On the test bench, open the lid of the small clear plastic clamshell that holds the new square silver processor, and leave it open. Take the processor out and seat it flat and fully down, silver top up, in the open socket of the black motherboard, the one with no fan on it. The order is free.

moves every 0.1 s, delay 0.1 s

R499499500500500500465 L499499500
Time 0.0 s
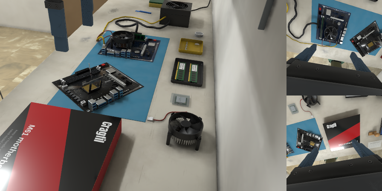C535 R470552371500600500481500402110e364515304 L477564510500600500481500402110e427525625

R500501503
R501506507500500499500
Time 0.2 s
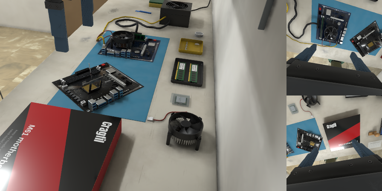C535 R470552372500600500481500402089e364516304 L477564510500600500481500402110e427525625

R505515513500500498500
R508525519499500497500
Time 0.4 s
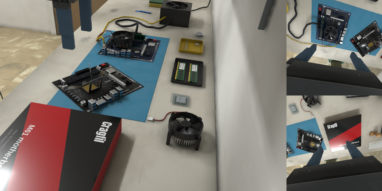C535 R471555374501600500481500402075e366517305 L477564510500600500481500402110e427525625

R509527521499500497500 L499498501
R508523520500500497500
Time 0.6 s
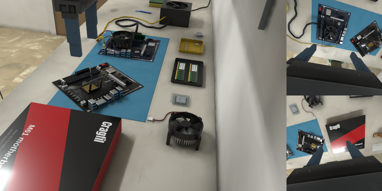C535 R474562379503600499481500402075e369519306 L477564510500600500481500402110e427525625

R507521517500500497500e516506510
R507521517500500497500
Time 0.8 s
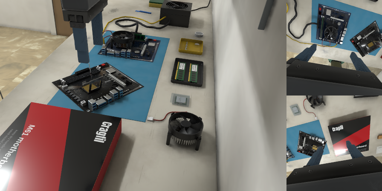C535 R476567382505600499481500402075e371520307 L477564510500600500481500402110e427525625

R506520517500500497500
R506521516
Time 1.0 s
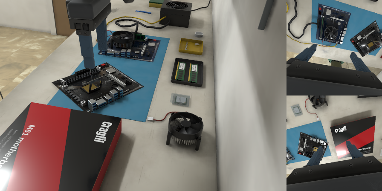C535 R478571386507600498481500402075e374521308 L477564510500600500481500402110e427525625

R507521516500500498500
R508520516500500497500
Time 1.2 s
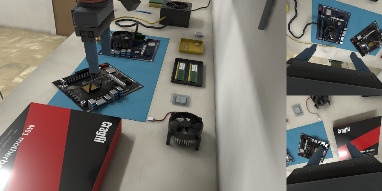C535 R480577390509600498481500402075e376524310 L477564510500600500481500402110e427525625

R510525521500500497500
R515532527499500496500e527514520
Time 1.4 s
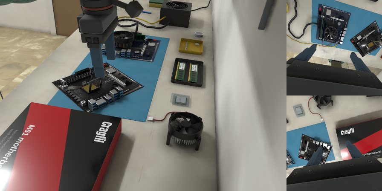C535 R482582393510599498481500402075e380526312 L477564510500600500481500402110e427525625

R523533532499500496500e533512527
R529529533500500496500e535512531
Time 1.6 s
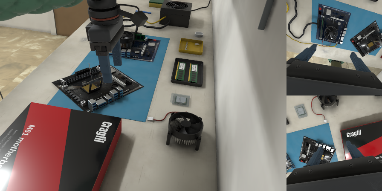C535 R487590400513599497481500402075e386528317 L477564510500600500481500402110e427525625

R529520528500501497500e532512530
R524512521500500498500
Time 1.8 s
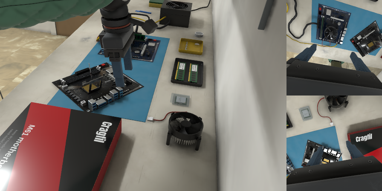C535 R494595406515599497480500402075e393530322 L478564510500600500481500402110e427525625

R521507517500500498500
R520506515500500498500
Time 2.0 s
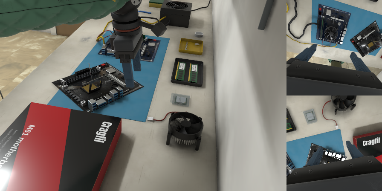C535 R500597410516599497480500402075e397531326 L477564511500600500481500402110e427525625

R521506515500500498500 L498498498
R522507515500500498500
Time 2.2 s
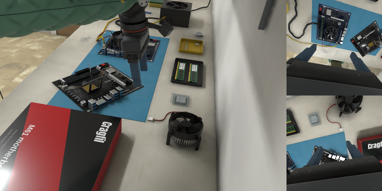C535 R505599413517599497481500402075e401532331 L477564510500600500481500402110e427525625

R521507515500500498500 L499499499
R521506515e520507526
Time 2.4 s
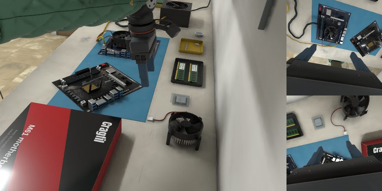C535 R510601417518598496481500402075e405534335 L477564510500600500481500402110e427525625

R524507517500500498500e521507530
R527508520e523509534
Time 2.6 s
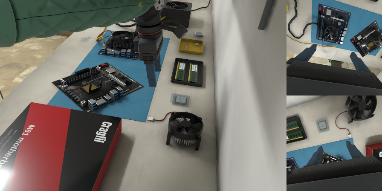C535 R515602420519598496480500402075e409534340 L477564510500600500481500402110e427525625

R525509519500500498500
R518502513
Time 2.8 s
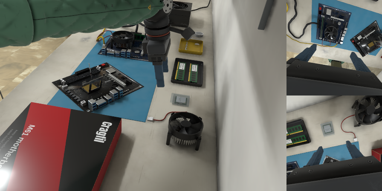C535 R522604424519598496480500402075e413535346 L478564511500600500481500402110e427524625

R508504506
hold
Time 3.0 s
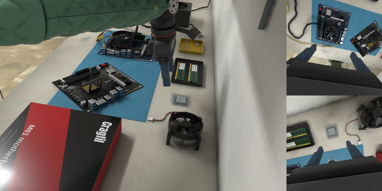C535 R524605426520598496480500402075e414536348 L477564510500600500481500402110e427524625

hold
R499498499
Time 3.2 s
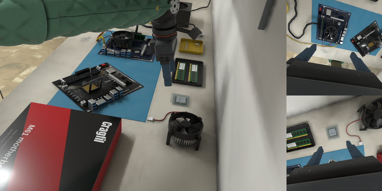C535 R524605426520598496480500402075e414536348 L477564510500600500481500402110e427524625

R499499500500500500485
R501503500500500501500
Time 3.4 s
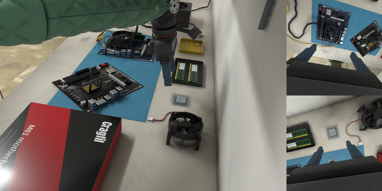C535 R524605426520598496481500402075e415536348 L477564510500600500481500402110e427524625

R504509499500500503500
R507518498501500507500
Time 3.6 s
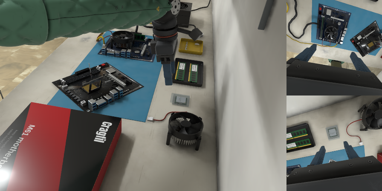C535 R525607426518598496481500402060e416538350 L477564511500600500481500402110e427524625

R511527498502499510500
R511529499502499510500
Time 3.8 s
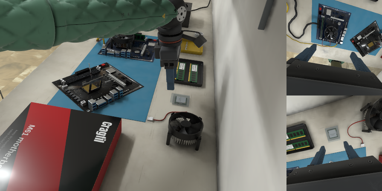C535 R528613426510599498481500402060e418542354 L477564510500600500481500402110e427524625

R507525500501500507500e512519528
R503517499500500503500
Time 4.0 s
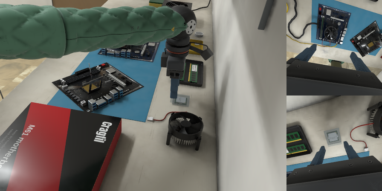C535 R530620426504600499481500402060e420545359 L478564510500600500481500402110e427524625

R500509498
R499504499500500500500
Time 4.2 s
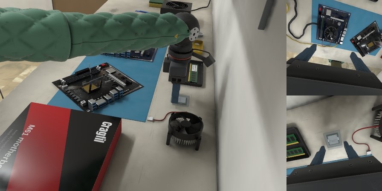C535 R530623425503600499481500402060e421547359 L477564510500600500481500402110e427524625

hold
hold
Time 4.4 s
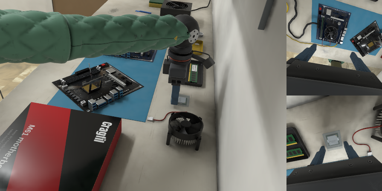C535 R530623425503600499481500402060e421547360 L477564511500600500481500402110e427524625

hold
hold
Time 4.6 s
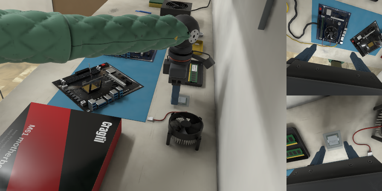C535 R530623426503600499481500402060e421547360 L477564511500600500481500402110e427524625

R498498499
R497496498
hold
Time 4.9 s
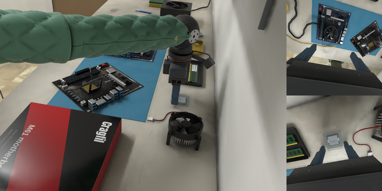C535 R530623425503600499481500402060e421547359 L477564510500600500481500402110e427524625

hold
hold
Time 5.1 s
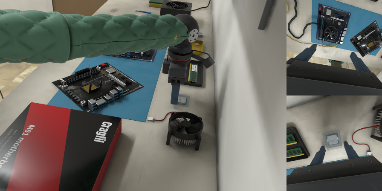C535 R530622425503600499481500402060e421547359 L477564510500600500481500402110e427524625

R499501499
R499503499
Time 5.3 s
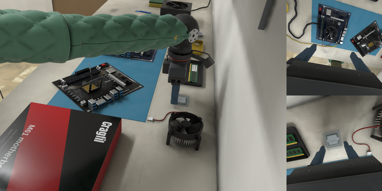C535 R530623425503600499481500402060e421547359 L477564510500600500481500402110e427524625

hold
R499499500
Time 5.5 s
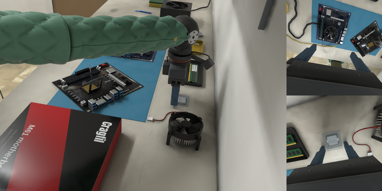C535 R530624425503600499481500402060e421547359 L477564510500600500481500402110e427524625

R499498500500500500460
R498498500500500500460
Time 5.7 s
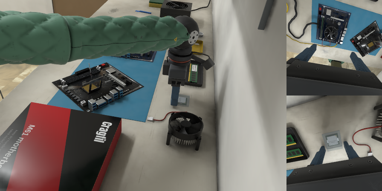C535 R530624425503600499481500402060e421547360 L477564510500600500481500402110e427524625

R498499499500500500460
R499499499500500500460
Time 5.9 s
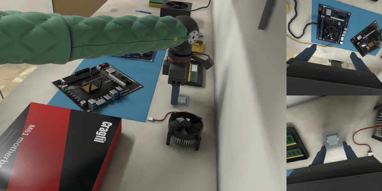C535 R530624425503600499481500402051e421547360 L477564510500600500481500402110e427524625

R499499499500500500490
R498499500500500501490
R498500500501500502490
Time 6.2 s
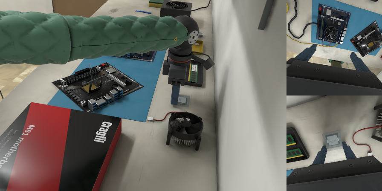C535 R530624425503600499481500402051e421547360 L477564510500600500481500402110e427524625

R497500500501500503500
R495499499501500504500
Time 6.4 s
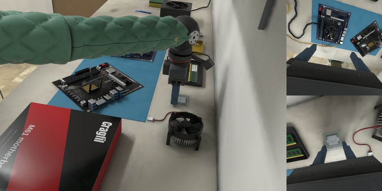C535 R530624425501600500481500402051e421548360 L477564510500600500481500402110e427524625

R495498499501500505500
R495497499501500506500
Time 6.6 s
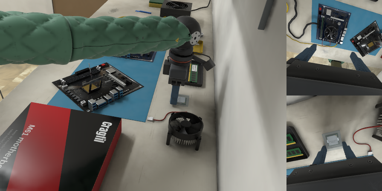C535 R529624426498600501481500402051e421548361 L477564510500600500481500402110e427524625

R494496500501500507500
R495496500501500508500
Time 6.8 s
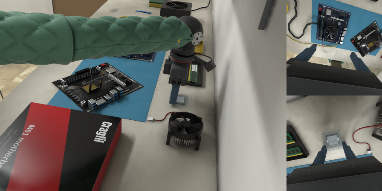C535 R528623426494600501481500402051e422549362 L477564510500600500481500402110e427524625

R496495500501500509500
R497494500501500510500
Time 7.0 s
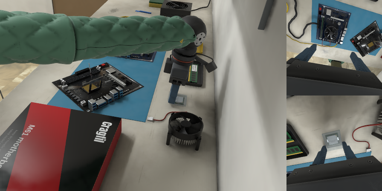C535 R528622426487599502481500402051e423549365 L477564510500600500481500402110e427524625

R498494499502500510500
R498493499502500509511
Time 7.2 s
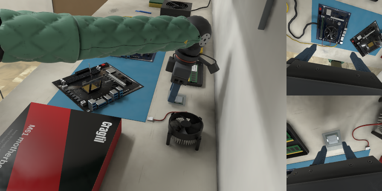C535 R527621426480598504481500402051e425550369 L477564510500600500481500402110e427524625

R498495499501500505500
R499497499500500502500
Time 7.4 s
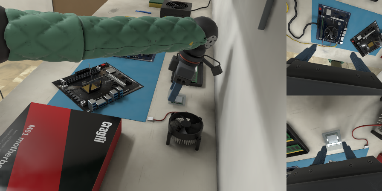C535 R527620426474596505481500402052e426550371 L477564510500600500481500402110e427524625

hold
R497498500499500498500
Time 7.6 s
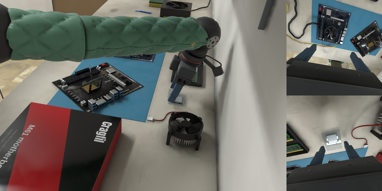C535 R527620426473596505481500402062e426550372 L477564510500600500481500402110e427524625

R493499500498500492500e498498493
R487499501498500485500e492495475
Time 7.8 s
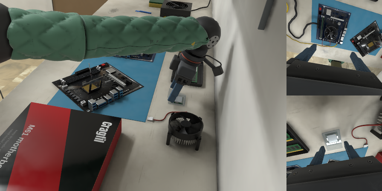C535 R527620426475597504481500402062e425549368 L477564510500600500481500402110e427524625

R483499500498500482500e487496467
R482500501498500481500e487498470
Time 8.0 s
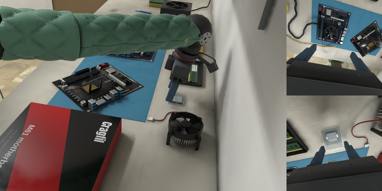C535 R524621426488599502481499402062e420546358 L477564511500600500481500402110e427524625

R488500502498500481500e489499478
R493501501498500481476e492500484
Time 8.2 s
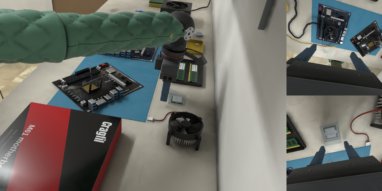C535 R521621427502600499481500402062e417545352 L477564510500600500481500402110e427524625

R498502500498500481500e493501487
R501502499497500481500
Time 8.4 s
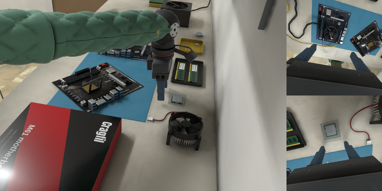C535 R520621427516599497481500402060e414544348 L477564510500600500481500402110e427524625

R504500498497500482500
R506498497498500483500
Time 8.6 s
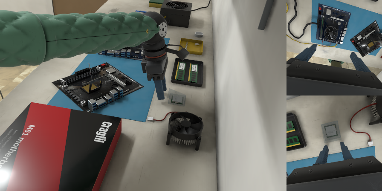C535 R521622427530595494481499402038e412543345 L477564510500600500481500402110e427524625

R505497498499500489500
R505494499
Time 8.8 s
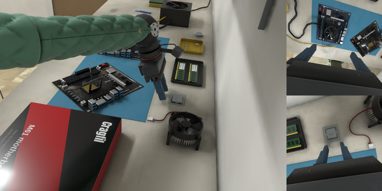C535 R522622427540591492481500402038e411544343 L477564510500600500481500402110e427524625

R505490499
R505487499
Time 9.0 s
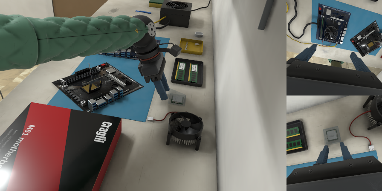C535 R523621427542590492481500402038e412543344 L477564510500600500481500402110e427524625

R508485498
R511484497e506496510
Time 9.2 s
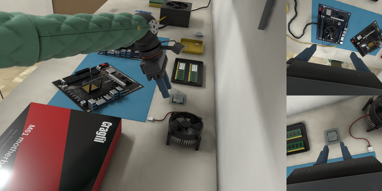C535 R525618426542591492481500402038e412542344 L477564511500600500481500402110e427524625

R514485497e507497513
R518487497e509501515
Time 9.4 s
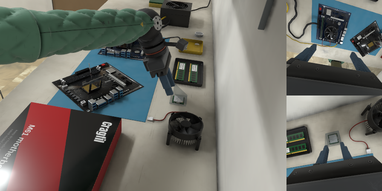C535 R528615426542591492481500402038e413540346 L477564510500600500481500402110e427524625

R519492496e509503517
R519499496e510510518
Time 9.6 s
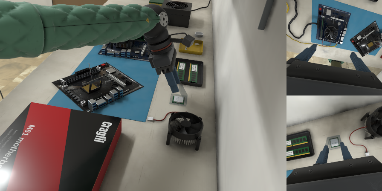C535 R532613425542591492481500402038e415540348 L477565510500600500481500402110e427524625

R520498497e510507519
R517507496e510513519
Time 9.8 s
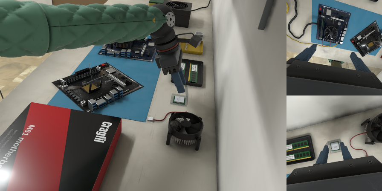C535 R537613424541591492481500402038e416541351 L477564510500600500481500402110e427524625

R516505496e509512518
R511508498e508512517
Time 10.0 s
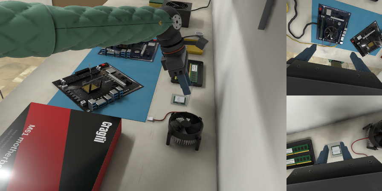C535 R541615423541591492481500402038e417542353 L477564510500600500481500402110e427524625

R508508498
R505507498500500500481
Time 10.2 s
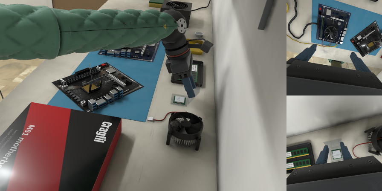C535 R543617423541591492481500402038e418543355 L477564510500600500481500402110e427523625

R499499499501500505500
R493490500502500511500
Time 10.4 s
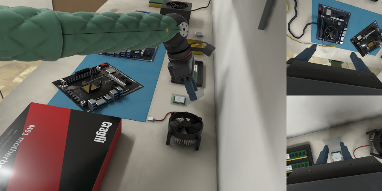C535 R544618423540591492481500402020e419544356 L477564510500600500481500402110e427524625

R488490501502500515500
R486494502502500517500
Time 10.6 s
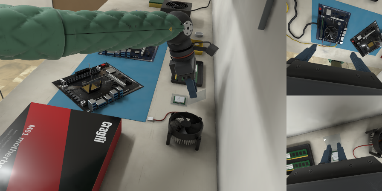C535 R543616423531595494481500402019e420543358 L477564510500600500481500402110e427524625

R487500501503500517500
R489503501503500516500e511510527
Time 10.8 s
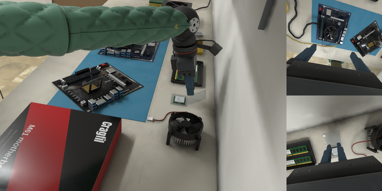C535 R540615423519598496481500402019e422544361 L477564511500600500481500402110e427524625

R493502500501500510500e509506523
R497498499500500503500
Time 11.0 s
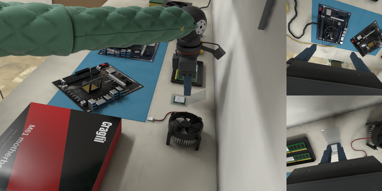C535 R538617424508600499481500402019e423544363 L477564510500600500481500402110e427524625

hold
R498498499
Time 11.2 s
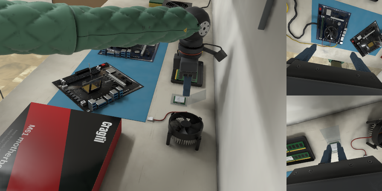C535 R538617424507600499481500402019e423544363 L477564510500600500481500402110e427524625

R498500500 Le504509496
R494505500500500502500
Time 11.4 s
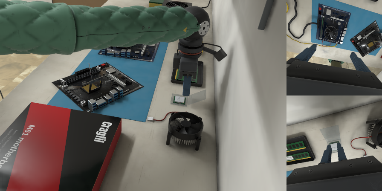C535 R538616424507600499481500402019e423545363 L477564510500600500481500402110e427524625

R490511501501500505500
R490512501501500505500
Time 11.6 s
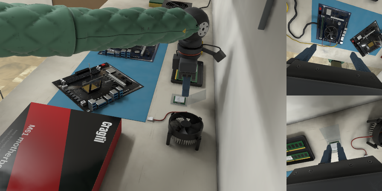C535 R536619424505600499482500402019e423547363 L477564511500600500481500402110e427525625

R491514501501500503500
R494510500
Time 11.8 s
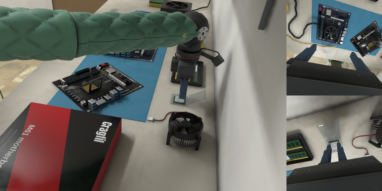C535 R534623425501600500482500402019e423549364 L477564510500600500481500402110e427525625

R497506499500501501500
R498502499500506501500
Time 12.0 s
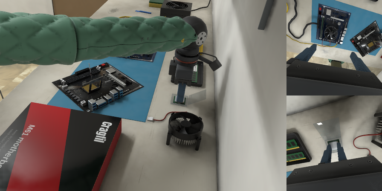C535 R534624425501600500481500402019e423550364 L477564510500600500481500402110e427525625

R498501500500511500500
R498501499500513500500
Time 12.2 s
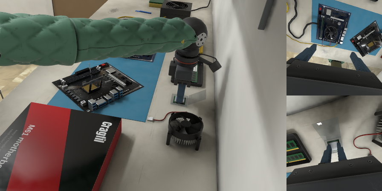C535 R534624425500600500476500403019e423550364 L477564510500600500481500402110e427525625

R499501499500513500500e505504512
R499501499500508500500
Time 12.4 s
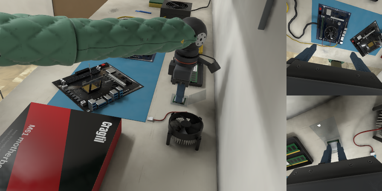C535 R534624425500600500466500406019e423550364 L477564511500600500481500402110e427525625

R498501499500503500500
hold
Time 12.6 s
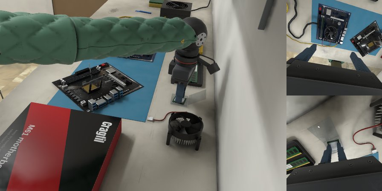C535 R534624425500600500462500407019e423549364 L477564510500600500481500402110e427526625

hold
R499501499500502500500
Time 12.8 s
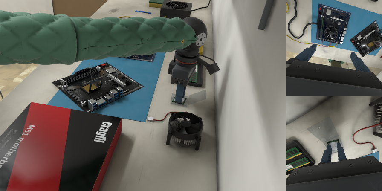C535 R534624425500600500462500408019e423549364 L477564510500600500481500402110e427526625

R499501498500503500500
R499501498500506500500
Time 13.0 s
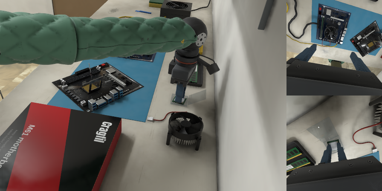C535 R534624425500600500460500408019e423549364 L477564510500600500481500402110e427526625

R499501499500510500500
R498501499500512500500
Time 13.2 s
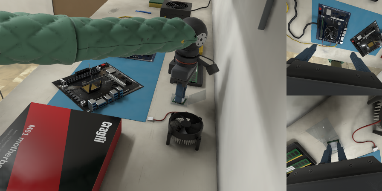C535 R534624425500600500454500411019e423550364 L477564510500600500481500402110e427526625

R498501499500513500500
R499499499500508500500
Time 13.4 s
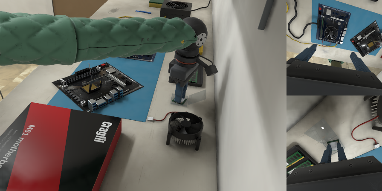C535 R534624425500600500446500416019e423550364 L477564510500600500481500402110e427526625

R499496499499503499515
R500494499496502493500
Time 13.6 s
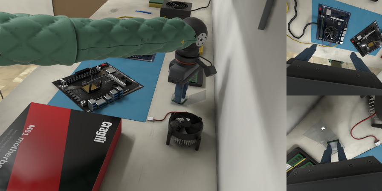C535 R534624425500600499443500418020e423550364 L477564510500600500481500402110e427526625

R501493499492503488500
R500494498492503488500e501493502
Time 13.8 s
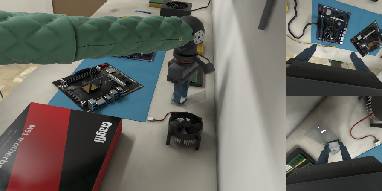C535 R534623425508599493442500419034e422547362 L477564510500600500481500402110e427526625

R500496498494503490500e501494504
R500497497495502491500
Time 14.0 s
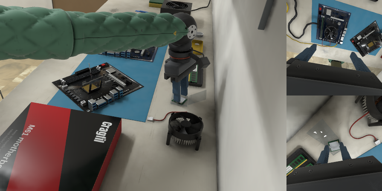C535 R534622424516598488440500420034e421545360 L477564511500600500481500402110e427525625

R500497499494502492500
R500500498494502492500
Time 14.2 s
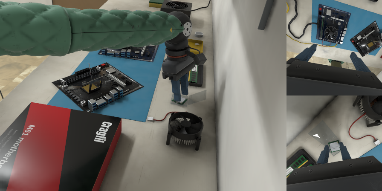C535 R535622424521596483439500421034e421543360 L477564510500600500481500402110e427524625

R501498499495502492500
R500498498494502492500
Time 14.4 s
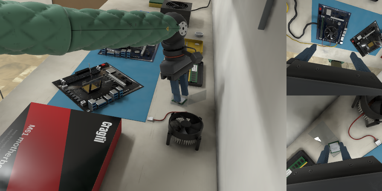C535 R535622424527594479437500422034e421542360 L477564510500600500481500402110e427524625

R499497499494501492500
hold
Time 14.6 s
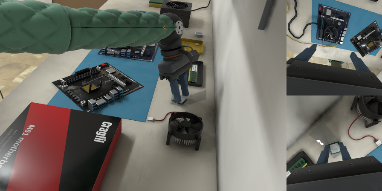C535 R535622424532591474437500423034e421541360 L477564510500600500481500402110e427524625

hold
R499499499
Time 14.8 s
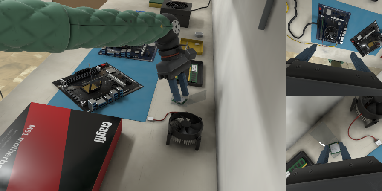C535 R535622424533591473437500423034e421541360 L477564511500600500481500402110e427524625

hold
hold
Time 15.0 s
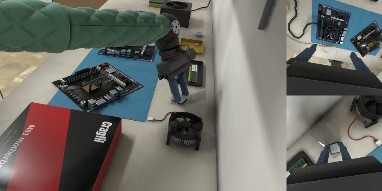C535 R535622424533591473437500423034e421541360 L477564510500600500481500402110e427524625

hold
R499501499500502499500
R499504498
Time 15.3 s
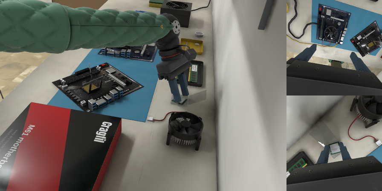C535 R535622424533591473436500423034e421541360 L477564510500600500481500402110e427524625

R499503498500501500500
hold
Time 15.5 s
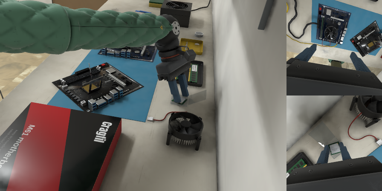C535 R535623423533590473435500424033e421542360 L477564511500600500481500402110e427524625

hold
R499499499500500500496
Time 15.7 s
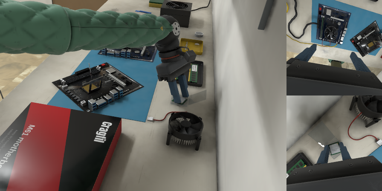C535 R535623423532591472435500424034e421542360 L477564510500600500481500402110e427524625

hold
hold
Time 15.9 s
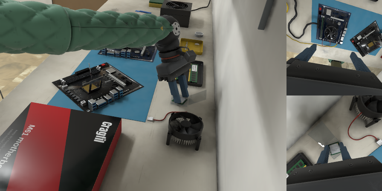C535 R535623423532591472435500424030e421542360 L477564510500600500481500402110e427524625

R499499499500500500496
hold
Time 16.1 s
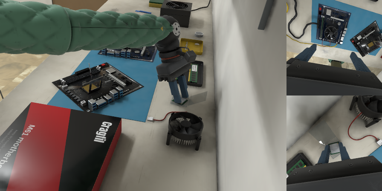C535 R535623423532591472435500424029e421542360 L477564510500600500481500402110e427524625

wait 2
R498496500500500500506
R498493500
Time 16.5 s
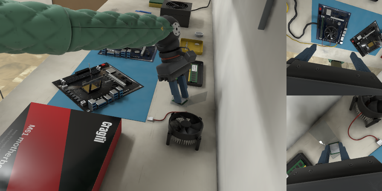C535 R535623423532591472435499424029e421542360 L477564510500600500481500402110e427524625

R499488499
R499486499
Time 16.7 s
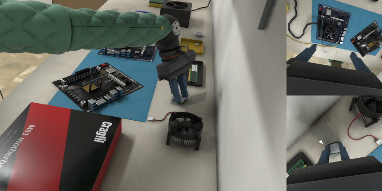C535 R535622423532591472435499424029e421541360 L477564510500600500481500402110e427524625

R499489499
hold
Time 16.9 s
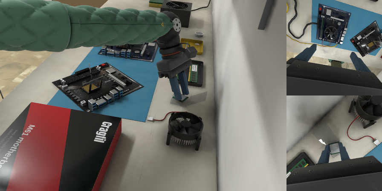C535 R535619423532591472435500424029e421540360 L477564510500600500481500402110e427524625

hold
hold
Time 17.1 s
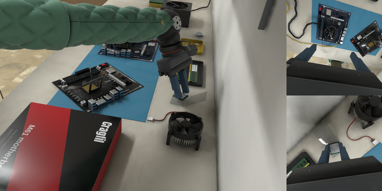C535 R535619423532591472435500424029e421540360 L477564510500600500481500402110e427524625

R498492500
R496483500500501499500
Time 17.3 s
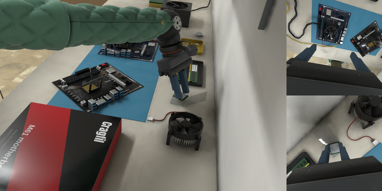C535 R535618423532591472435499424029e421540360 L477564510500600500481500402110e427524625

R489471500
R480465501501502500500
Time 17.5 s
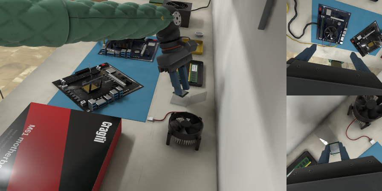C535 R534613424533590472435500424029e420537358 L477564510500600500481500402110e427524625

R468466502501503501500
R459473503500503501500e492487487
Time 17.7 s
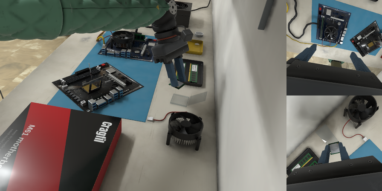C535 R527605424532591472433501426029e418534354 L477564510500600500481500402110e427524625

R461485502
R468494502500502501500
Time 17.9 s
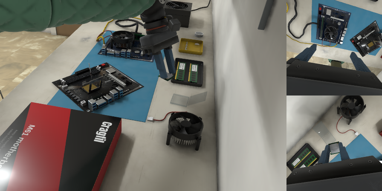C535 R519602425532590471432500426029e415531350 L477564510500600500481500402110e427526625

R471498502
R471499502500501500500
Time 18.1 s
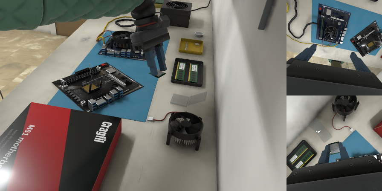C535 R513601426531591471431500427029e414530347 L477564510500600500481500402110e427525625

R470499501500502500500e496501493
R470498501e497499495
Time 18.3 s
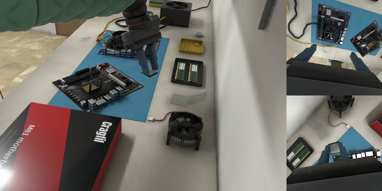C535 R507601427531590471430500428029e412530345 L477564510500600500481500402110e427525625

R470498502e497501495
R470499502500501500500e497503495
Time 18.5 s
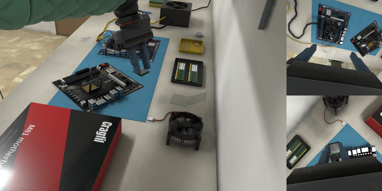C535 R500601428531590470430500429029e410529343 L477564510500600500481500402110e427525625

R471499502500502500500
R471499502
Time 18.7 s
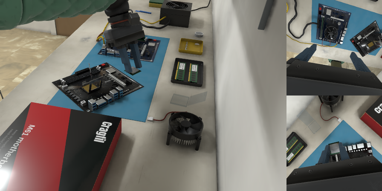C535 R494601429530590470429500430029e409529341 L477564510500600500481500402110e427525625

R470499502500501501500
R468499502500502501500e497502495
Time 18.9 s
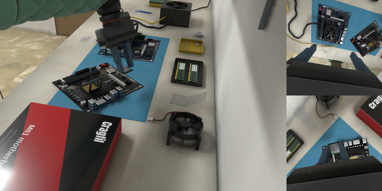C535 R488601430530590470429500430029e408529339 L477564510500600500481500402110e427525625

R459499503500503500500e496500494
R450500504500503500500e495501493
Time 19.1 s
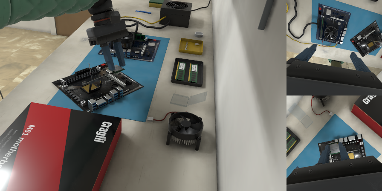C535 R479602431529590469427500432029e406528337 L477564510500600500481500402110e427525625

R454506503
R463511502500502501500
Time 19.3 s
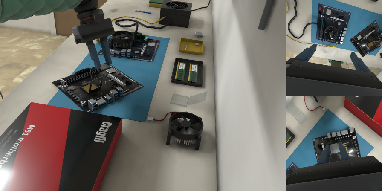C535 R469603432529590469426500432029e404529335 L477564511500600500481500402110e427526625

R478512501
R489511500500501500500
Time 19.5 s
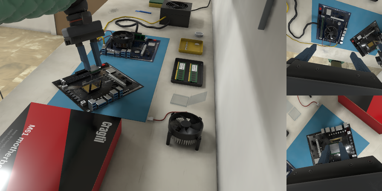C535 R464605433528591468425500433029e404531335 L477564510500600500481500402110e427526625

R496505500500501500500
hold
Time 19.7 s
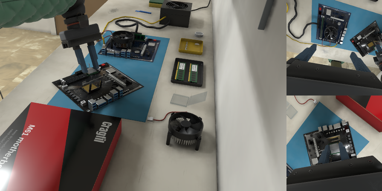C535 R463607433528591468425500434029e404532335 L477564510500600500481500402110e427526625

hold
hold
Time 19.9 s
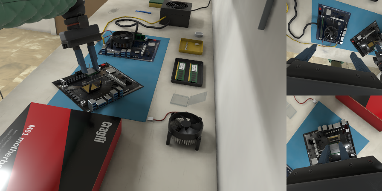C535 R463607433528591468425500434029e404532335 L477564510500600500481500402110e427526625

R498504499
R498511498500499500500
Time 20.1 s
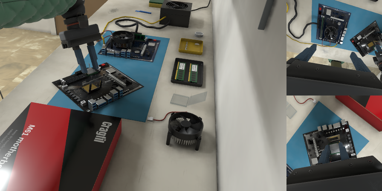C535 R463608433528591468425500434029e404532335 L477564510500600500481500402110e427526625

R498518498e503510503
R498522499500498500500
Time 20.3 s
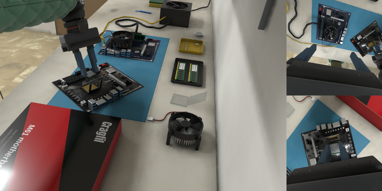C535 R463612432528591468425500434029e405534335 L477564510500600500481500402110e427526625

R499520499
R499517499
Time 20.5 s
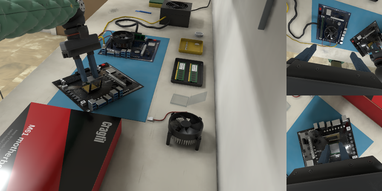C535 R463617432528591468426500432029e405536335 L477564510500600500481500402110e427526625

R498510499
R498505499
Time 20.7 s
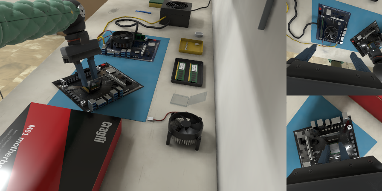C535 R463620432528591468426499432029e405538335 L477564510500600500481500402110e427526625

R499502499
hold
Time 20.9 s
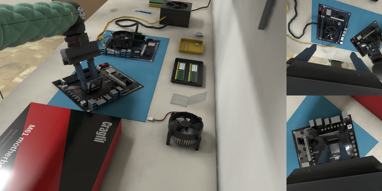C535 R463621432528591469426500432029e405539335 L477564510500600500481500402110e427526625

hold
R499498500
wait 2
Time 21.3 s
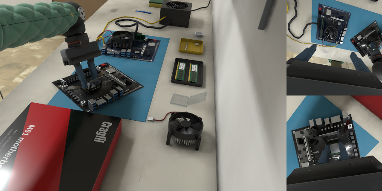C535 R463621432528591469426500432029e405539335 L477564510500600500481500402110e427526625

R499500499
R499502500
R499502500
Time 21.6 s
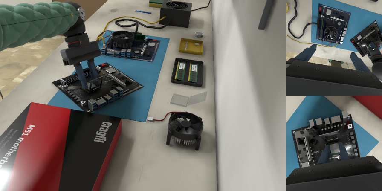C535 R463621433528591469426500432029e405539335 L477564510500600500481500402110e427526625

R499502500
R499501499
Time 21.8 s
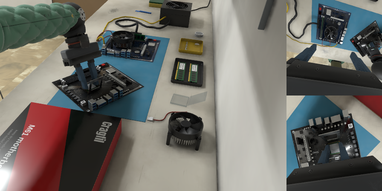C535 R463622433528591469426500432029e405540335 L477564510500600500481500402110e427526625

hold
hold
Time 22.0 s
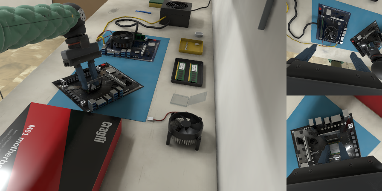C535 R463622433529591468426500432029e405540335 L477564510500600500481500402110e427526625

R499500499500500500510
R499500499500500500507
hold
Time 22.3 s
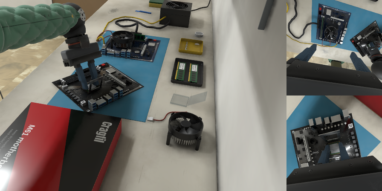C535 R463622433529590468426500432039e405540335 L477564510500600500481500402110e427526625

R498500499
R498498499
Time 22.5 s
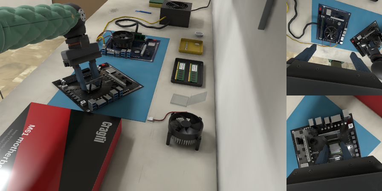C535 R463622433529590468426500432036e405540335 L477564510500600500481500402110e427526625

R498494499e501498501
R499484499e501493502
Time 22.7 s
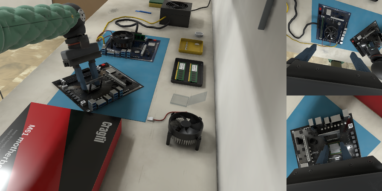C535 R463622433528591468426500432036e405539335 L477564510500600500481500402110e427526625

R499472500e500487501
R499462500e499482500
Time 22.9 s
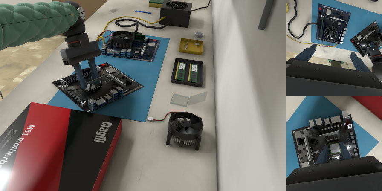C535 R463618432528591468426500432036e405536335 L477564510500600500481500402110e427526625

R499456499e497480497
R499457499e498481500
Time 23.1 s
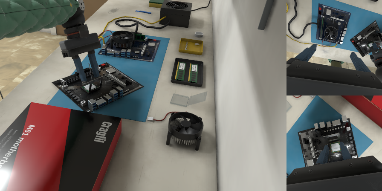C535 R463609433529590468426500432036e404530334 L477564510500600500481500402110e427525625

R498469499e499487501
R499480499
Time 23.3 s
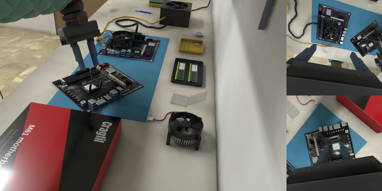C535 R463601433529590469426500432036e403527334 L477564511500600500481500402110e427526625

hold
hold
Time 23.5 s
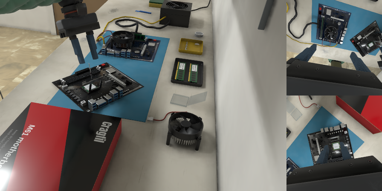C535 R463597433529591469426500432036e403526334 L477564510500600500481500402110e427526625

R499499499
hold
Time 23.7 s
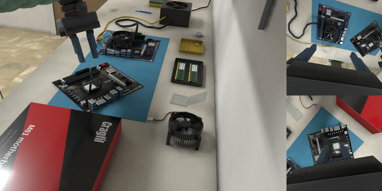C535 R463598433528591468426500432036e403526334 L477564510500600500481500402110e427526625

hold
hold
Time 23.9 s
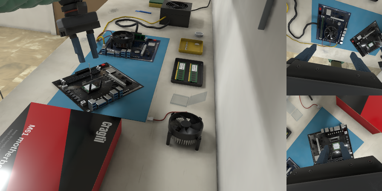C535 R463597432528591468426500432036e403526334 L477564510500600500481500402110e427526625

hold
hold
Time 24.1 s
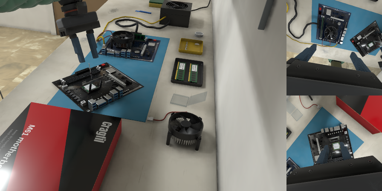C535 R463597433528591468426500432036e403526334 L477564510500600500481500402110e427526625

hold
hold
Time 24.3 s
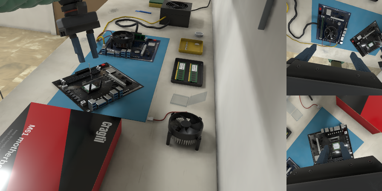C535 R463597433528591468426500432036e403526334 L477564510500600500481500402110e427526625

done
